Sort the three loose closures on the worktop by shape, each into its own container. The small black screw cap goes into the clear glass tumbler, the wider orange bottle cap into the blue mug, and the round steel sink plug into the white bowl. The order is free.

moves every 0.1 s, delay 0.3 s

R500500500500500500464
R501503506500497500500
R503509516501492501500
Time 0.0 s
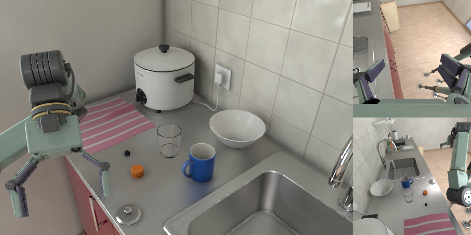C534 R454600334524567429406497465120e418621440

R504516525502487502500
R505523530503484502500
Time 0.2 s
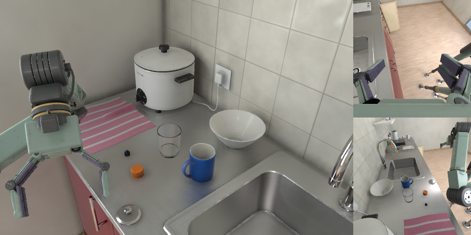C534 R454600334524567429406497465118e418621440

R505527532503482502500
R505528533503481502500e468511518
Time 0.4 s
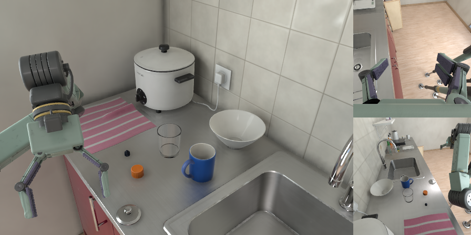C534 R455603338528567432409496458104e415621442

R505529534503481502500
R505530533503481503500
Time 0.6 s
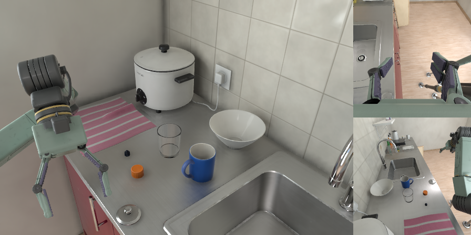C534 R456608344535569437415496448086e410623446

R505530532503481503500
R504530532503481503500
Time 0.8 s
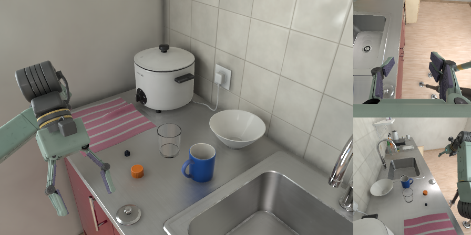C534 R457612350541570442421496439084e403625450

R504529531503482502500e473507508
R505529532503482502500e476508506
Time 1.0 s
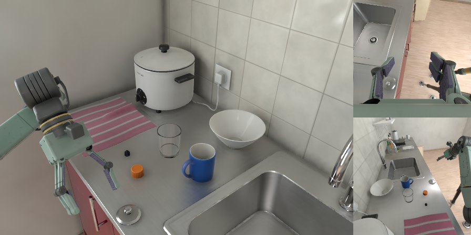C534 R458620358548573451432495426084e396627453

R505530533503481502500
R504529533503481503500
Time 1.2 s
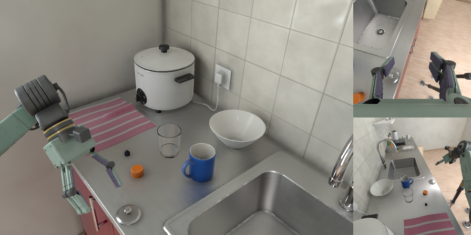C534 R459626365553574459443496418084e389628455

R504526530503483502500
R504523527503485502500
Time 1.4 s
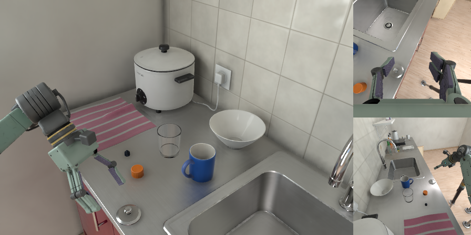C534 R460632371557576468454497411084e384631457

R503516521502489502500
R501509514502492501500
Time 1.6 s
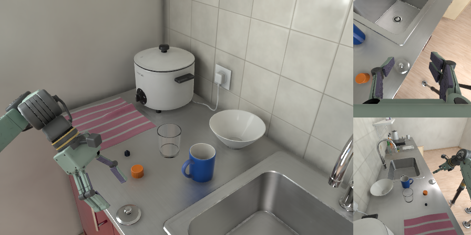C534 R461638378559577477467498406084e379632458

R501504507
R500502502
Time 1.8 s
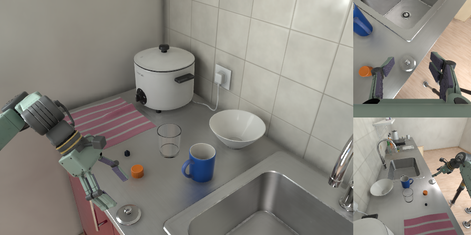C534 R462643383560578484476499403084e375632458

hold
hold
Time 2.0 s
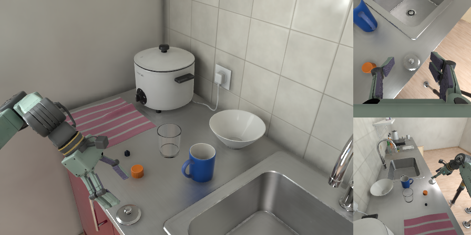C534 R462644386561579488481500402084e374632458

R501502500500500500460
R505515499500499500460
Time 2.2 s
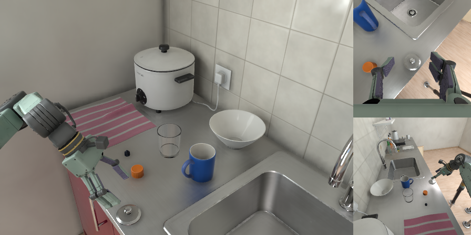C534 R462645386561579488481500402084e373632458

R508528498500499501460e504517500
R509534498500500501460
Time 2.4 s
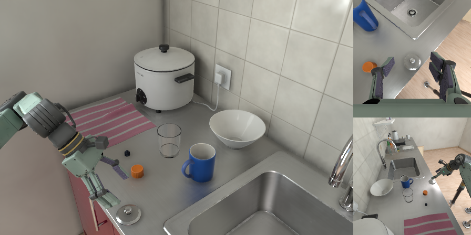C534 R462645386561579488481500402084e373632458

R508531499500500500463
R506522499
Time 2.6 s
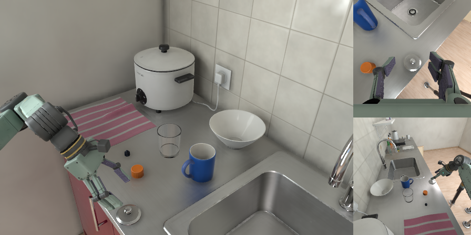C534 R464648386561579489482500402077e374633458

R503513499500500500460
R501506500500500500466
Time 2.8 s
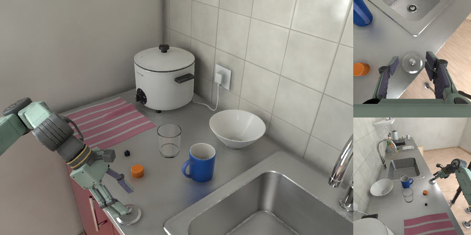C534 R466656386560579489481500402060e375637458

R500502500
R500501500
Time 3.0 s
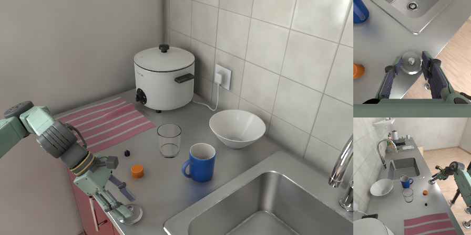C534 R467660385560579489482500402042e375640458

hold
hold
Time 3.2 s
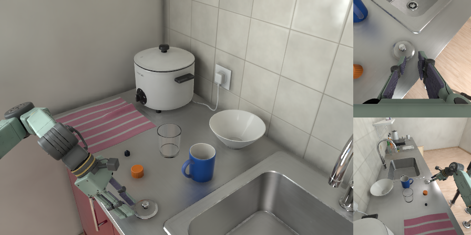C534 R467661385560579489482500402024e375641458

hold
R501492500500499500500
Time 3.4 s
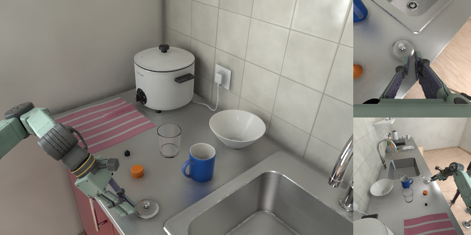C534 R467661385560579489482500402013e375641458

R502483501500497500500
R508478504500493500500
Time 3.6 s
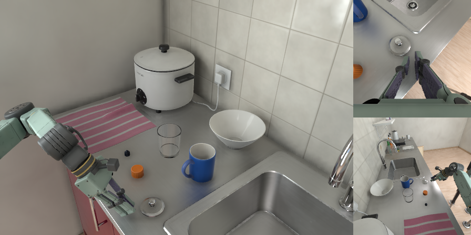C534 R467661385560579489482500402013e374641458

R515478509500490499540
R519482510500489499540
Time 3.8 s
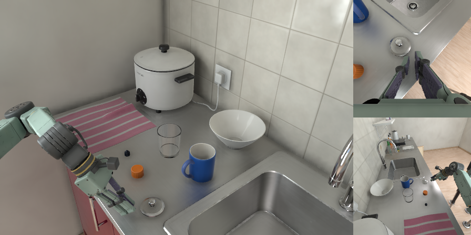C534 R467659385560579489483500402013e375641458

R518487510500490499540
R513493507500493499540
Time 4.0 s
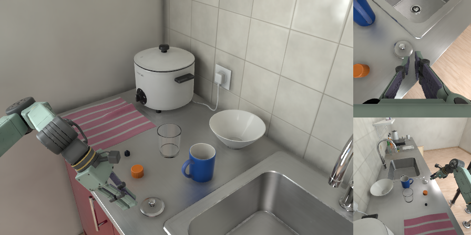C534 R469654387561579493488500401013e377637458

R509497505500496499540
R504499503
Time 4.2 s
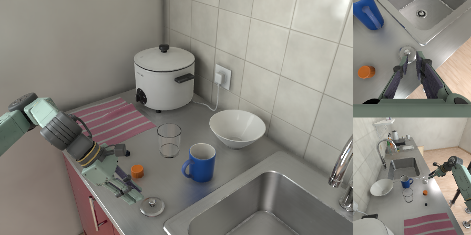C534 R473651389562579497496500400024e381632457

R501500501500499500500
hold
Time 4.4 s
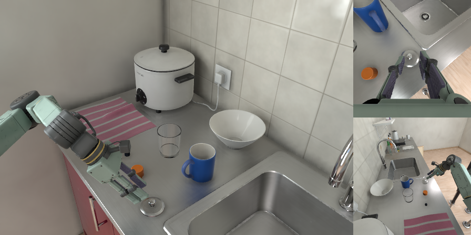C534 R475649390562578500500500400041e383630457

hold
R506508502501500500468
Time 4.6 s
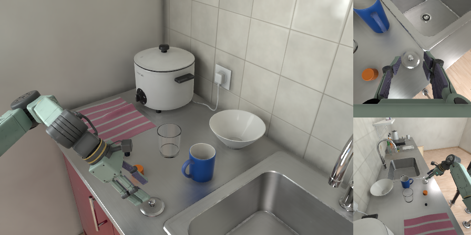C534 R476649391563578500501500400059e384630457

R512517504
R514523504500500499500
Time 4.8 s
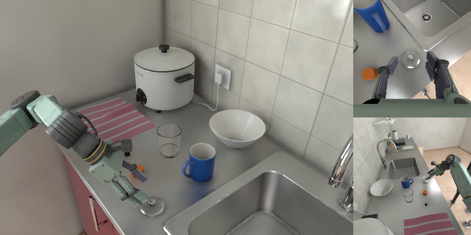C534 R476649391562578501502500400068e384630457

R512523502
R507518501
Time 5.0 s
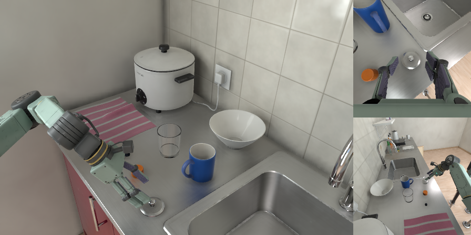C534 R478651391562578501502501400063e384630457

R504511500500500500469
R502506500
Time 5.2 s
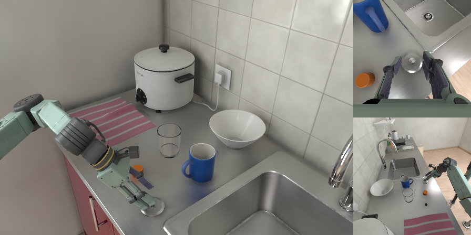C534 R481656392563578501502500400048e385633456

hold
hold
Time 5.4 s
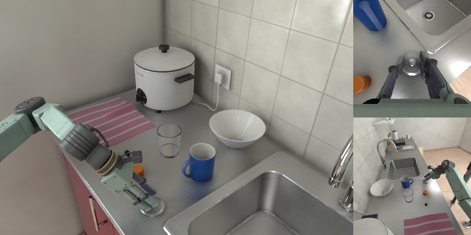C534 R482660392563578501502500400035e385635456

hold
R501485502500498500500
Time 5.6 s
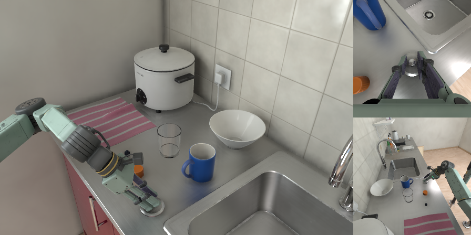C534 R482661392563578501502500400021e385636456

R504470505500496499492
R511459511501495499500
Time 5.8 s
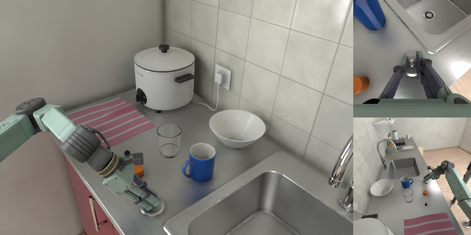C534 R482661392563578501502500400019e385636456

R519457519501494499500e513478496
R526460527500494499500
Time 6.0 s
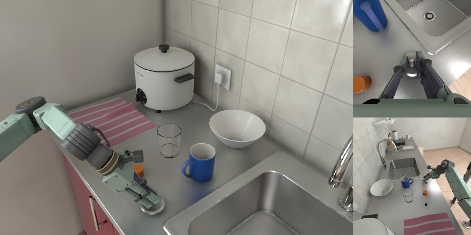C534 R483657393563578502504500400019e386635456

R531466532500494499500
R535473536500493498500
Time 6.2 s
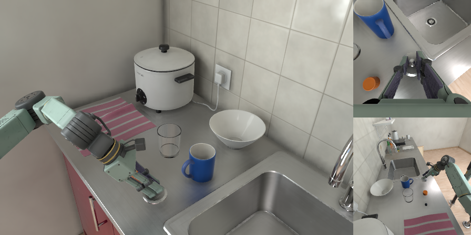C534 R485648395563577505507501400019e388630456

R538479538501493498500
R538485540501493498500
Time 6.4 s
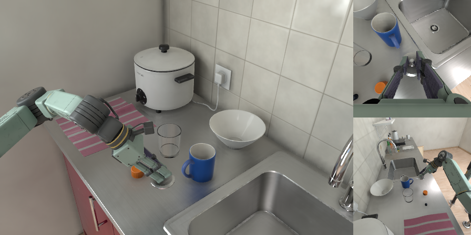C534 R491640401563577508512500401019e390626455

R539489541501493498500
R539493541501493498500
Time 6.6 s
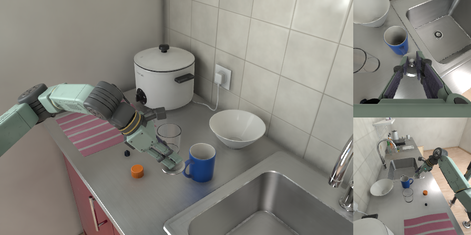C534 R498635409563577511517500401019e393622454

R539495541501494498500
R539498541501494498500
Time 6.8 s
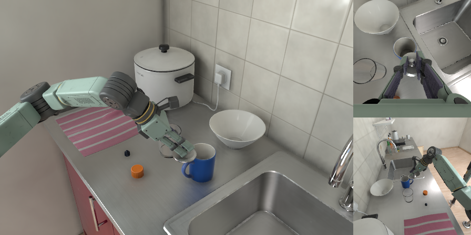C534 R506632417563576514521500402019e396620453

R539501541501493498500
R540503541501493498500
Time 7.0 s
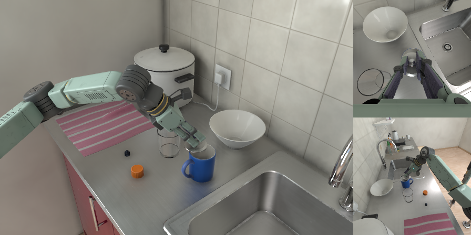C534 R515631425563576517526501403019e399619451

R540505542501493498500
R539508541501493498500
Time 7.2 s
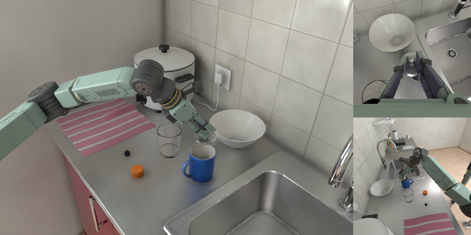C534 R522630434563575520530500404019e403618449

R539511540501493498500
R535513535501494498500
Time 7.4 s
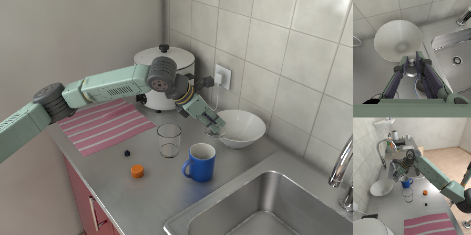C534 R529631440562575522533500406019e409617446

R528514529501495499500
R518511520502496499500
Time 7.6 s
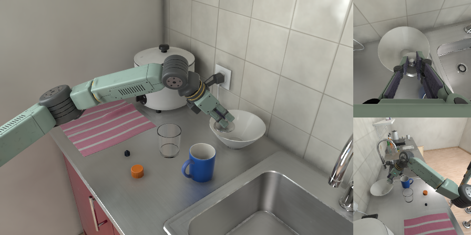C534 R539632451562574526539500408019e414617442

R511509512
R505505505501499499500
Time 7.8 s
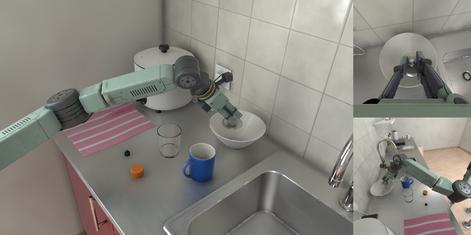C534 R546635457561574528542500409019e421617438

hold
hold
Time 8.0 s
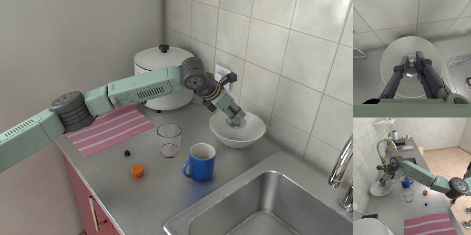C534 R549637461561573531545500411019e425618434

hold
R501512500
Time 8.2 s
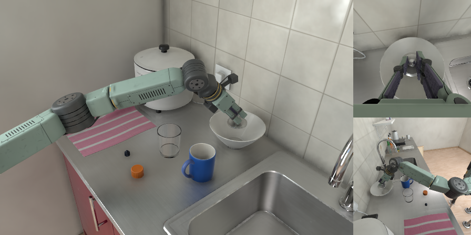C534 R550638462561573531545500411019e426618433

R502524501
R502534501
R500534501499501500500e496522506
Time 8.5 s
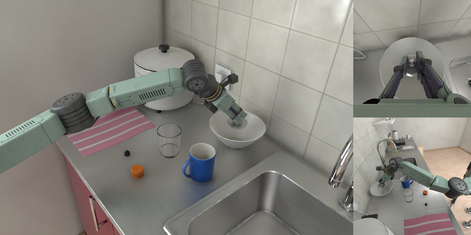C534 R550638462561573531545500411019e426618433

R500529499
R500521500500500500500
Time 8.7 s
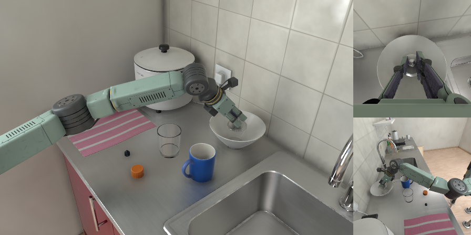C534 R550643462561573531545500411019e426621434

R500513499
R500507500500500500515
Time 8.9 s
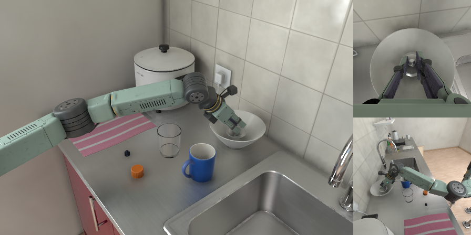C534 R550650462561573531545500411019e425625435

hold
hold
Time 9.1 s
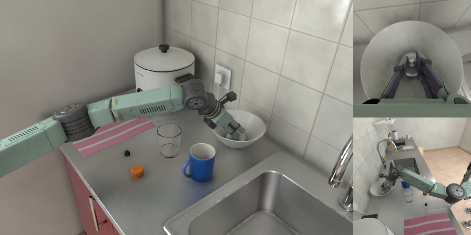C534 R550655462561573530545500410019e425628436

hold
hold
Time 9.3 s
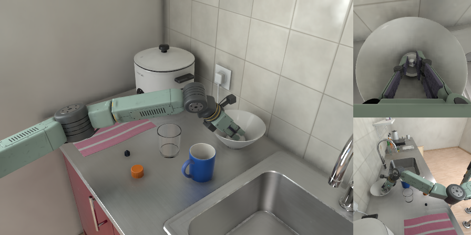C534 R550656462561573530545500411020e425629436

hold
hold
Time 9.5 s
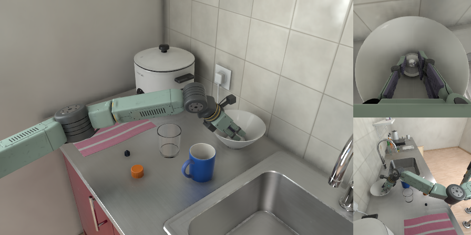C534 R550657462561573530545500410032e425629436

hold
hold
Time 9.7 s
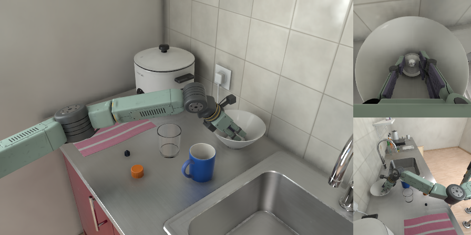C534 R550657462561573530545500411034e425629436

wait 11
R499488500
R497475499500499500528
R485463497500498500500
R471461494500497501500
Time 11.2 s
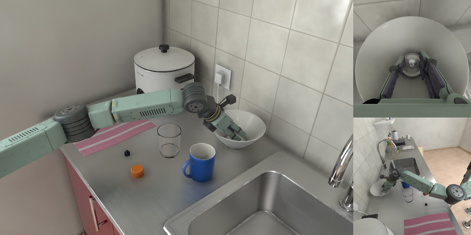C534 R550657462561573530545500410034e425629436

R457467493499497502500
R450475491499497502500
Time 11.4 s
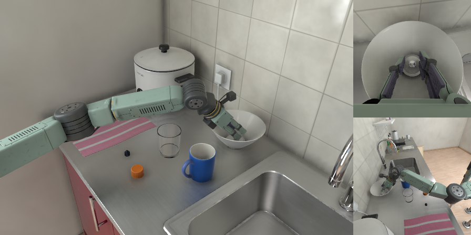C534 R550652462561573531545500411035e425626436

R446483491499496502500
R445488490499496502500
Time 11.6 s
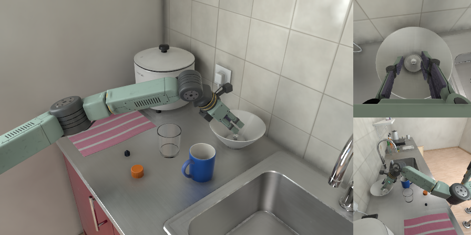C534 R544644461560573532547500412048e420623439

R443492489499496502500
R443495490498497502500e460502517
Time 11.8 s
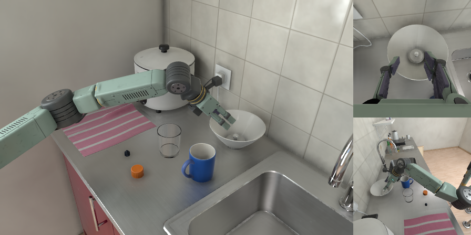C534 R534638459559574533549500413062e412620444

R442498490498497502500
R443501490499496502500
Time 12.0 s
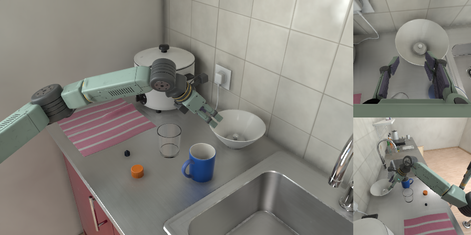C534 R523635457557574534551500414062e403619449

R442504489499496502500
R443506490499496502500
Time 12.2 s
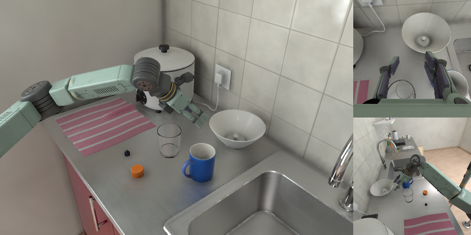C534 R511634455556575535553500415062e395619453

R442511490498496502500
R444515490498496502500e457514505
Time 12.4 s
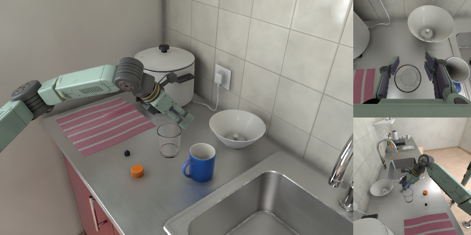C534 R499634453555576536555500417062e386620456

R445520490498496502500e459516502
R448524490499496502500e461519500
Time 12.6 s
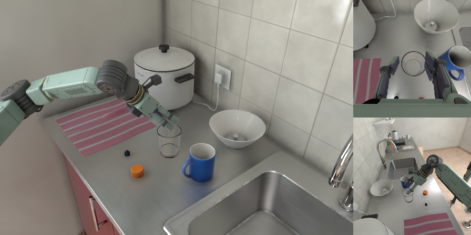C534 R488635451553576537558500418062e377621457

R457527492499497502500e465518499
R466527494499497502500
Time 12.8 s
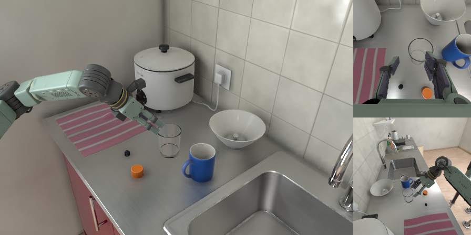C534 R476637449552577538560500420062e368624459

R478522496
R487515497
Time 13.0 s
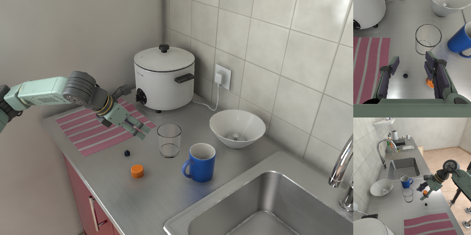C534 R466642447550577539562500422062e359628459

R495507499
hold
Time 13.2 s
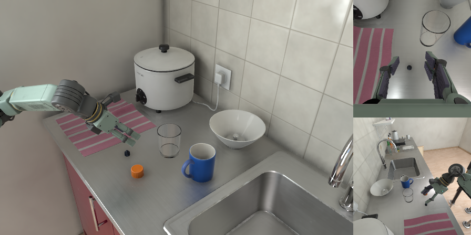C534 R459647445549578540563500423062e353631458

hold
R502511501499500501470
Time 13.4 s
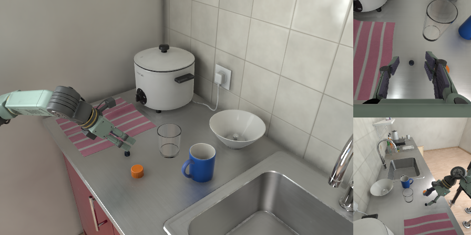C534 R456651445548578540564500423062e350633458

R504522503
R505526504
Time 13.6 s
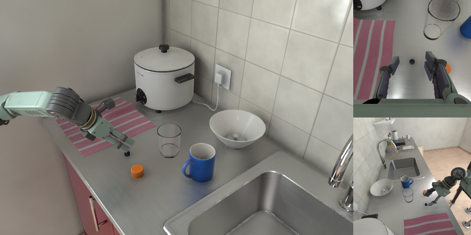C534 R455651445548578540564500423062e349633458

R504521504
R503515503
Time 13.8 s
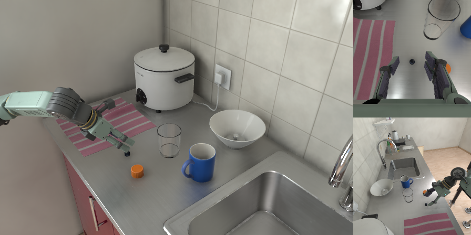C534 R455652445547579540564500423062e349634458

R502510502500499500472
R501505501
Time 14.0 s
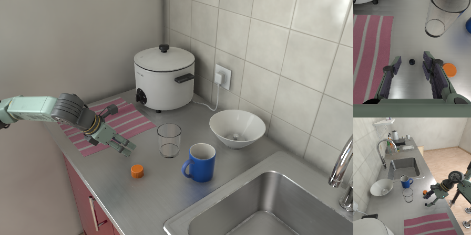C534 R456658446547579539564500423049e349637457

R500502500500500500500
R500501500
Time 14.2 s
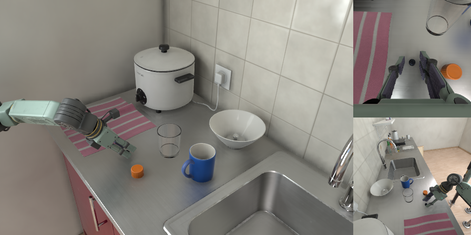C534 R457661446547579539564500423032e349639457

hold
hold
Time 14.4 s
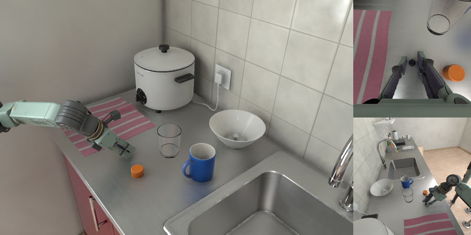C534 R457663447547579540565500424021e349639457

R503487500497501504494
R507473501494502508500
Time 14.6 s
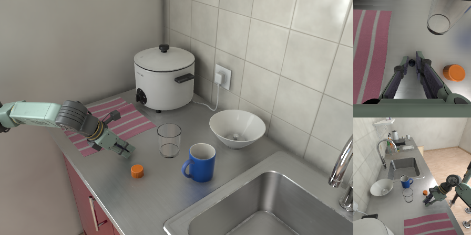C534 R457663447547579540564500424017e349640457

R517461503492503511500
R526459504491504512500
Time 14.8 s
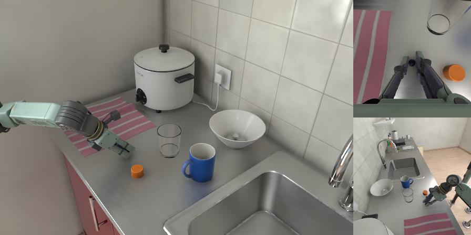C534 R457663447547579539564500424017e349640457

R535461505491504513500e551456498
R540466506491504514500e554453492
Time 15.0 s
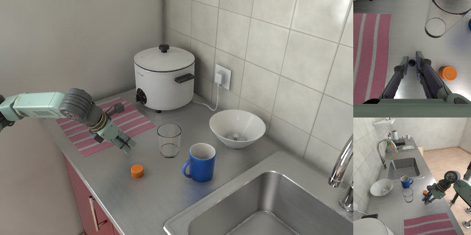C534 R459658447543583536563500423017e353635458

R545471507490504514500e557452485
R546477508490503512500e558459480
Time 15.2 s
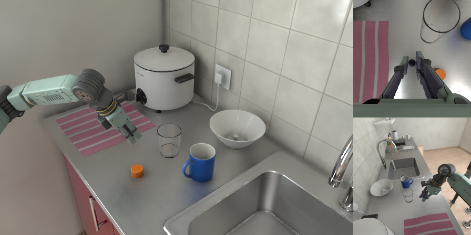C534 R465647448534590527561501420017e362627459

R543486508492503510500
R538493508494502509500
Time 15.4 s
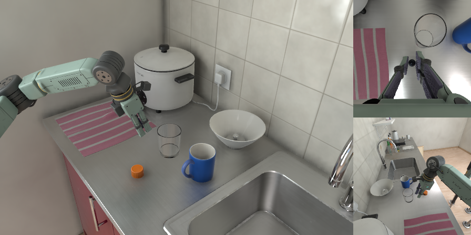C534 R474640449525595519558501418017e373617457

R526501506496502506500
R515504504498501503500
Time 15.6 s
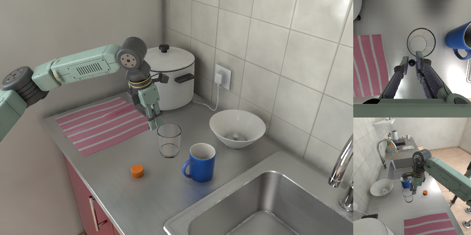C534 R484636451517598511556500417017e386608453

R506504503
hold
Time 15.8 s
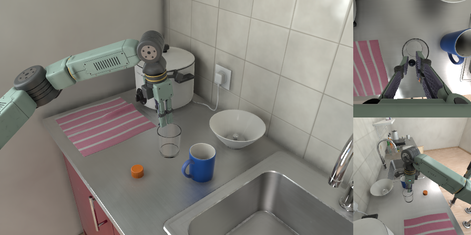C534 R491635452510599507554500416017e397605448

hold
hold
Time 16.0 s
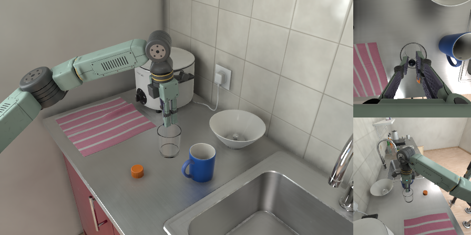C534 R493636452509599505554500416017e402605446

R500501501
R500501501500500501500
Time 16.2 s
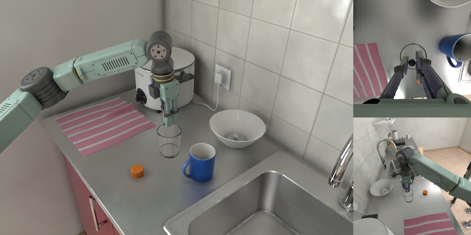C534 R494636452509599506554500416017e403605446

R500501501
R501501501
hold
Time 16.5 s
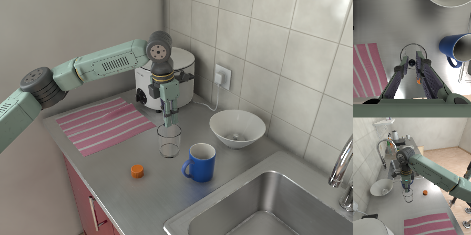C534 R494636453509599506554500416017e403605446

R500500500
hold
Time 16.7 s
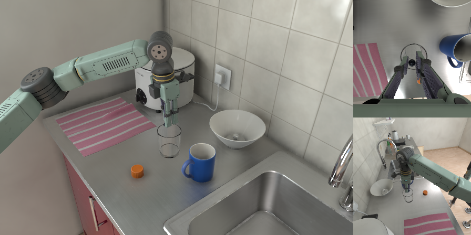C534 R494636453508600506554500416017e403605446

R500501500
R500511500500500499500
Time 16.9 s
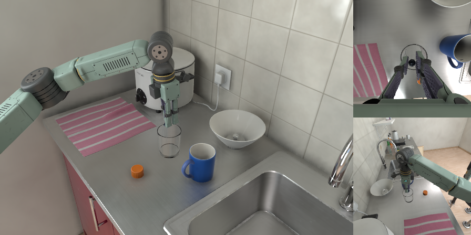C534 R494636453508599506554500416017e404605446

R499522499
R499529500
R500530500
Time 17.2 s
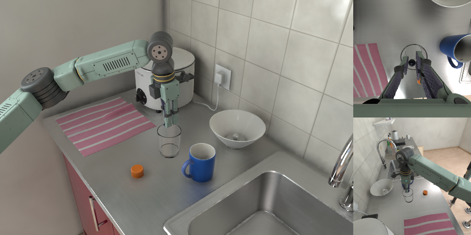C534 R494637453508599506554500416017e403605446

R500526500
R500520500
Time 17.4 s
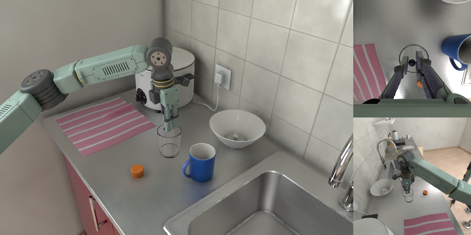C534 R494642453509599506554500416017e402607447

R500511500
R500506500500499500510
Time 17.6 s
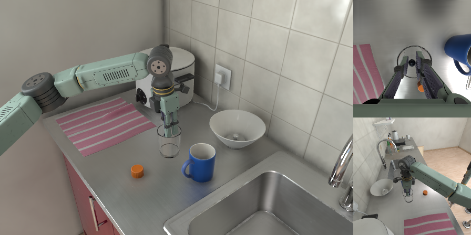C534 R494648453509599506554500416017e401611448

R500502500500499500505
R500501500500500500500
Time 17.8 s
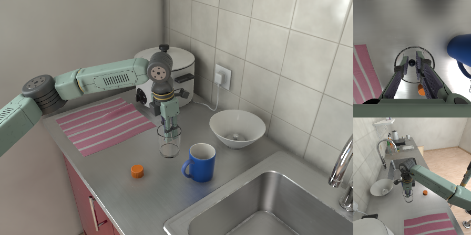C534 R494652453509599506554500416017e400613449

hold
hold
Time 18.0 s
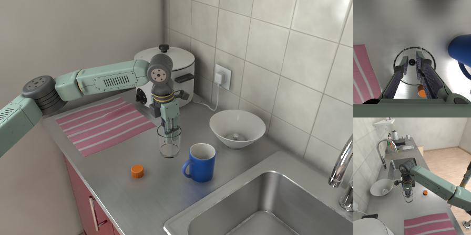C534 R494653453509599506554500416021e400613449

hold
hold
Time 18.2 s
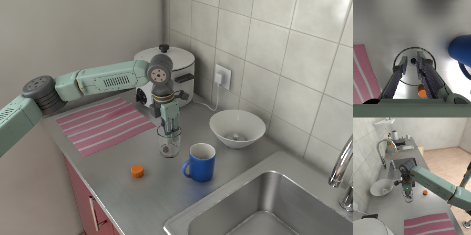C534 R494653453509599506554500416022e400614449

hold
R499499499
hold
R500499500
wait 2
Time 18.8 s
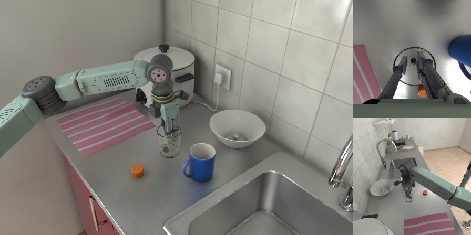C534 R494653453509599506554500416022e400614450

R500489500
R499477499
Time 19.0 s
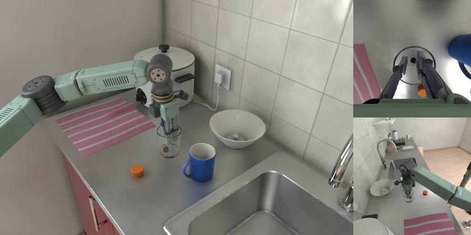C534 R493652452509599506554500416022e400613450

R497466496501500497500
R492465491503501494540
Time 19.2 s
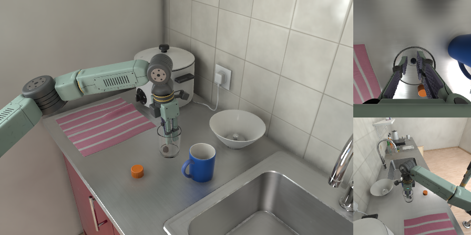C534 R494652453509599506554500416022e400613449

R482476481506502490540
R472493470508502487540e453504517
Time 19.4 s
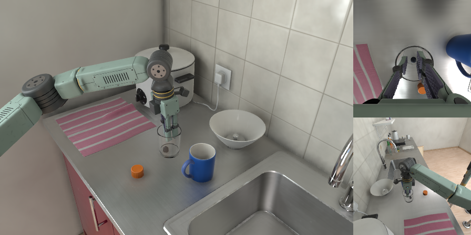C534 R493648452509599506554500416022e401611449

R467508466509502485540
R466514464509503484540
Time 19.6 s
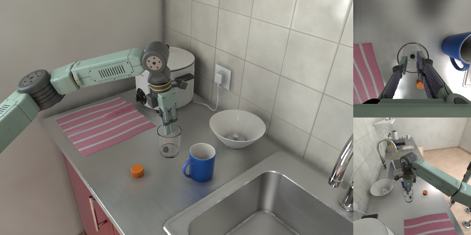C534 R492641451513599508554499416023e398608449

R466518464509503484540
R468519465508503485500
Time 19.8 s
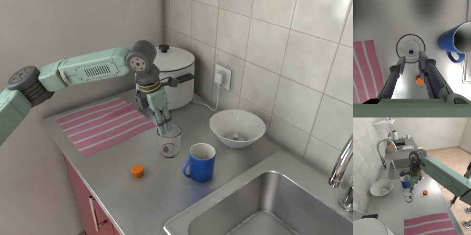C534 R487638445522597513552500415036e389608452

R473519470507503487500
R477518475506502489500
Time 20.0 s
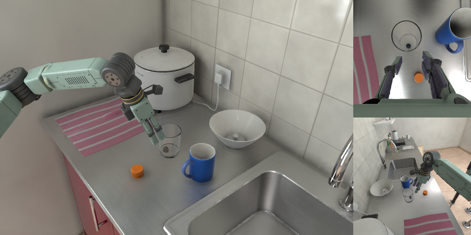C534 R480641438533592520551500414053e378610455

R484513483504501493500
R491508489502501496500
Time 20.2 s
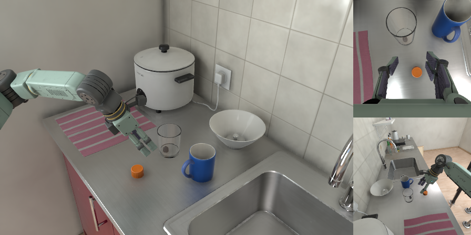C534 R474644432542588524549500413067e369613457

R496504496
hold
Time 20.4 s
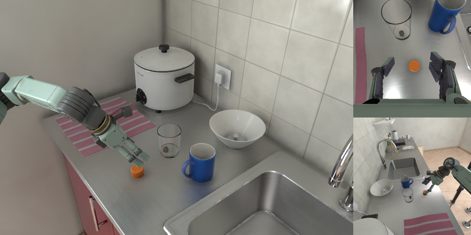C534 R468648425552581528548500412084e363616458

R500500500500500500500
hold
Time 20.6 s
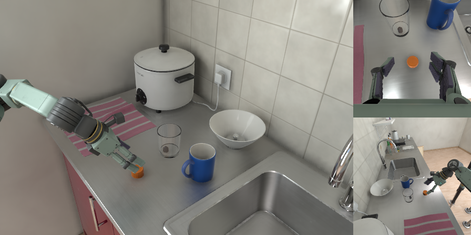C534 R466650423555578530547500412084e361617458

hold
R503511502500500500470e501510502
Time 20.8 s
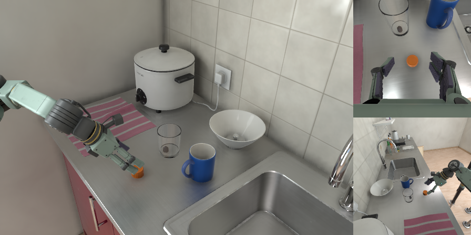C534 R465650422555578530547500412084e360617458

R506521503
R507525504
R506521503
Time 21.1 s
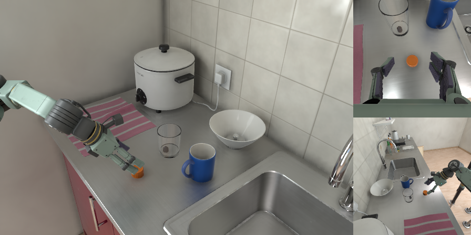C534 R466651423555578530547500412084e360617458

R504515502
R502509501500500500470
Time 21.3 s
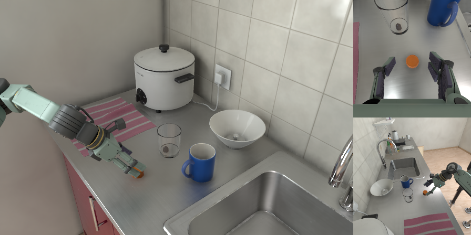C534 R467656423555578530547500412076e361620458

R501505501
hold
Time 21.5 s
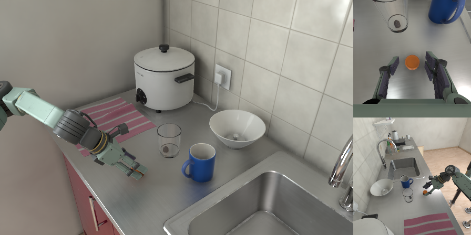C534 R468659424555578530547500412063e362623458

hold
R500501500
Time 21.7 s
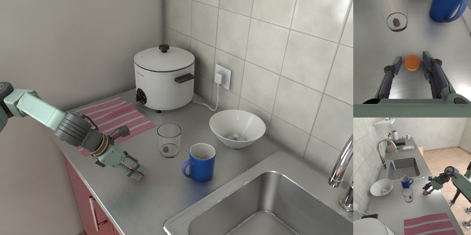C534 R469662424555578530547500412046e362624459

hold
R500501500500500500494
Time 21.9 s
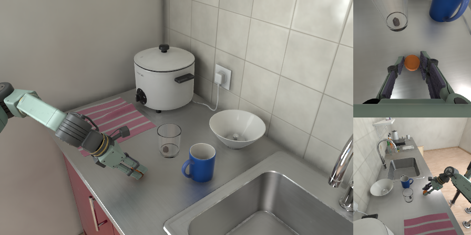C534 R469662424555578530547500412038e362624459

R501499500
R508489500500501500500
R516477500500502499500
R526467500500503499500
R534463501500504499500
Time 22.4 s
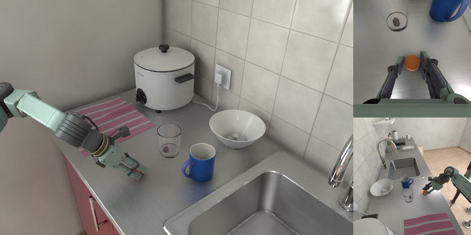C534 R469662424555578530547500412038e362624459

R540464501501504498500
R542467501501503498500
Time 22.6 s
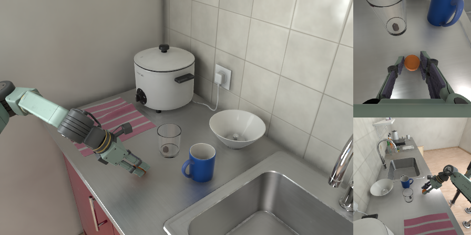C534 R472658424556578529546500411038e364622458

R544470501501503498500
R546472501501504498500
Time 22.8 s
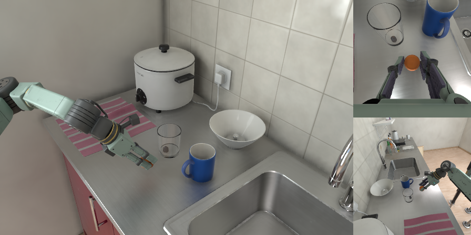C534 R478650424557578527544500410038e370618458

R548477501501504498500
R550482502501504498500
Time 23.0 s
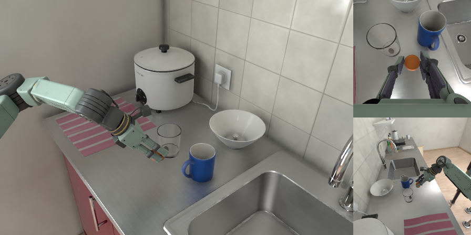C534 R485645425558577526542500409038e377615456

R545492502501503498500
R537500502500502498500
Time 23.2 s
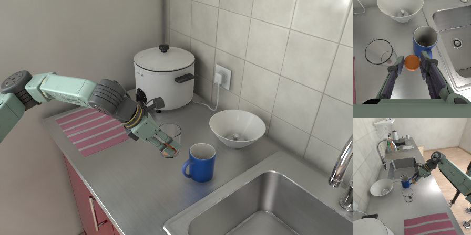C534 R494639425559577525540500408038e384612454

R525505501500502498500
R514507501
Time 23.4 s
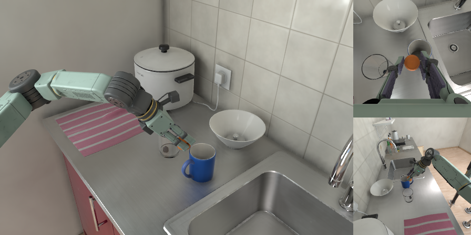C534 R507633425561576524536500407038e393610452

R506506501
hold
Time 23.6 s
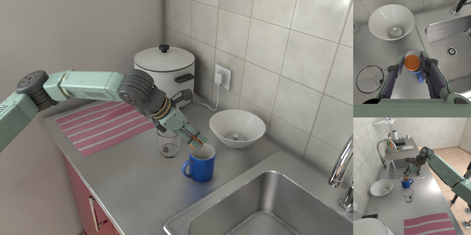C534 R515633425562576523535500406038e399610449

hold
R499500500
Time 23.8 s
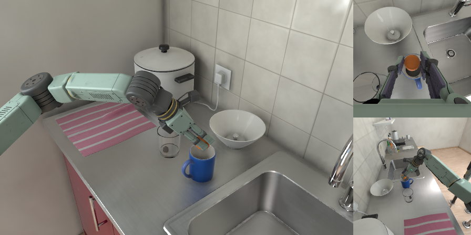C534 R518634425563575522534499406038e401611449

hold
hold
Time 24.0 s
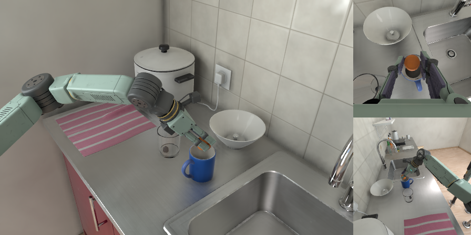C534 R519635426563575522534499406038e401611449

R500509500501500500500
R499517499
R499517500
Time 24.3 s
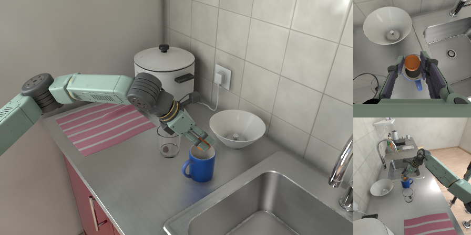C534 R519635426563575522534499406038e401611449

R499511500500500500510
R500505500500500500506
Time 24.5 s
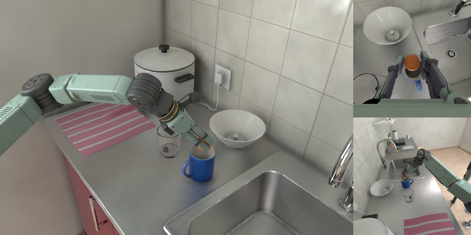C534 R519636426563575522534500406038e401612449

hold
hold
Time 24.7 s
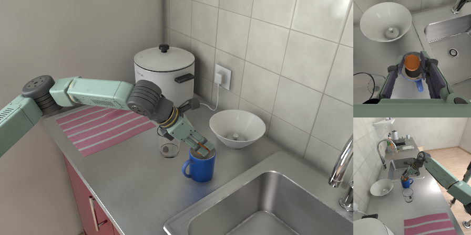C534 R519640425563574523534500406038e400613449

hold
hold
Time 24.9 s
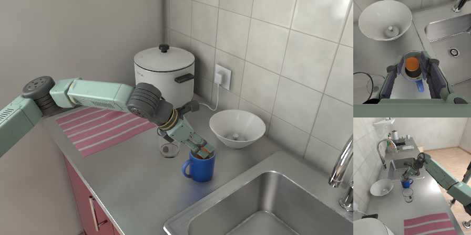C534 R519641425563574523534500406044e400614450

R498490500
R495480498
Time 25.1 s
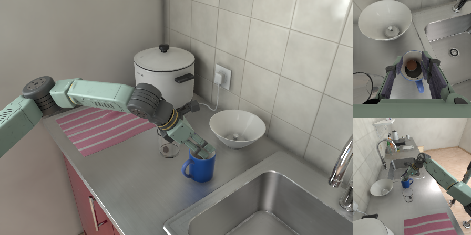C534 R519641425563574523534500406044e400614450

R485474495
R476475491500500501540
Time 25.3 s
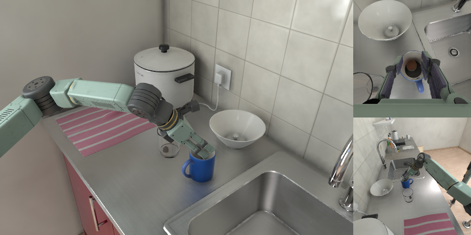C534 R519641425563575523534500406044e400614450

R473479490500500501540
R475485490500500500540
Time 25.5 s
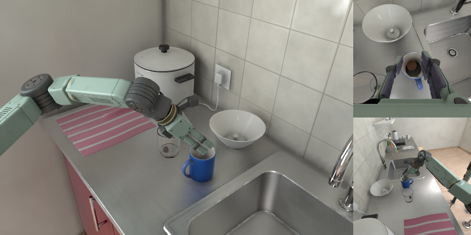C534 R517636425563574523534500406044e400612449

R482492493500500500540
R488496496500500500540e495501502
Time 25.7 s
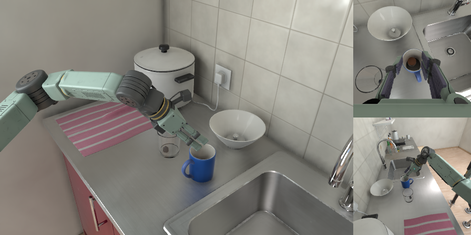C534 R511630423563575523534500406048e397609450

R495499498500500501540
R499500500500500500540
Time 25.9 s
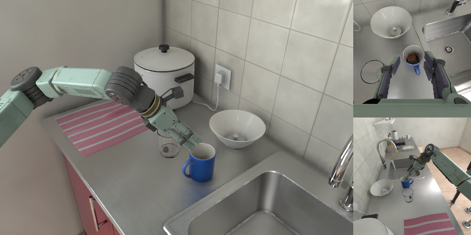C534 R507628421563574523534500406063e394607451

R500500500500500500535
hold
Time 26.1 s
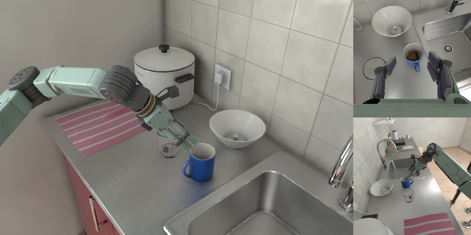C534 R505627420563574523534500406080e392607451

hold
hold
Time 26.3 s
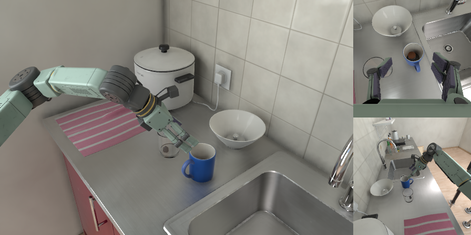C534 R505627420563574523534500406098e392607451

hold
hold
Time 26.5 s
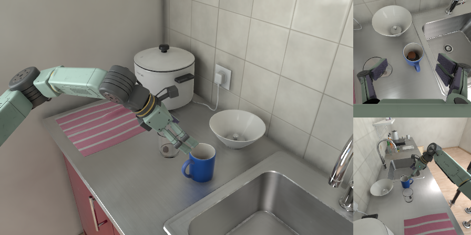C534 R505627420563574523534500406115e392607451

hold
hold
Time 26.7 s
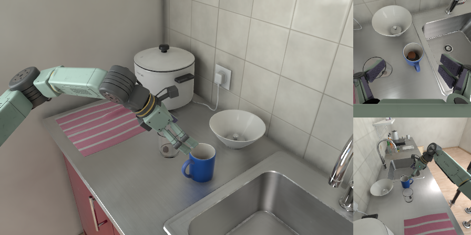C534 R505627420563575523534500406120e392607451

hold
hold
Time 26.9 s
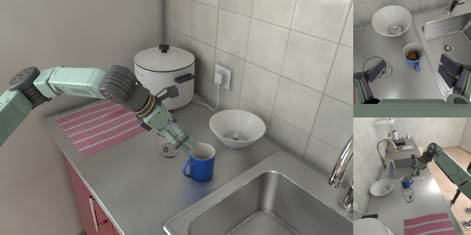C534 R505627420563575523534500406120e392607451

hold
hold
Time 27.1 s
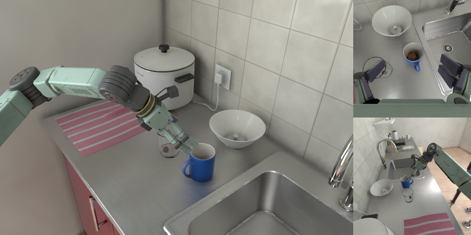C534 R505627420563575523534500406120e392607451

hold
hold
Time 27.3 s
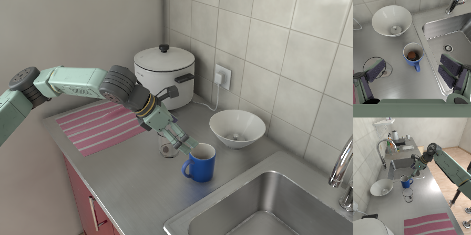C534 R505627420563575523534500406120e392607451

done
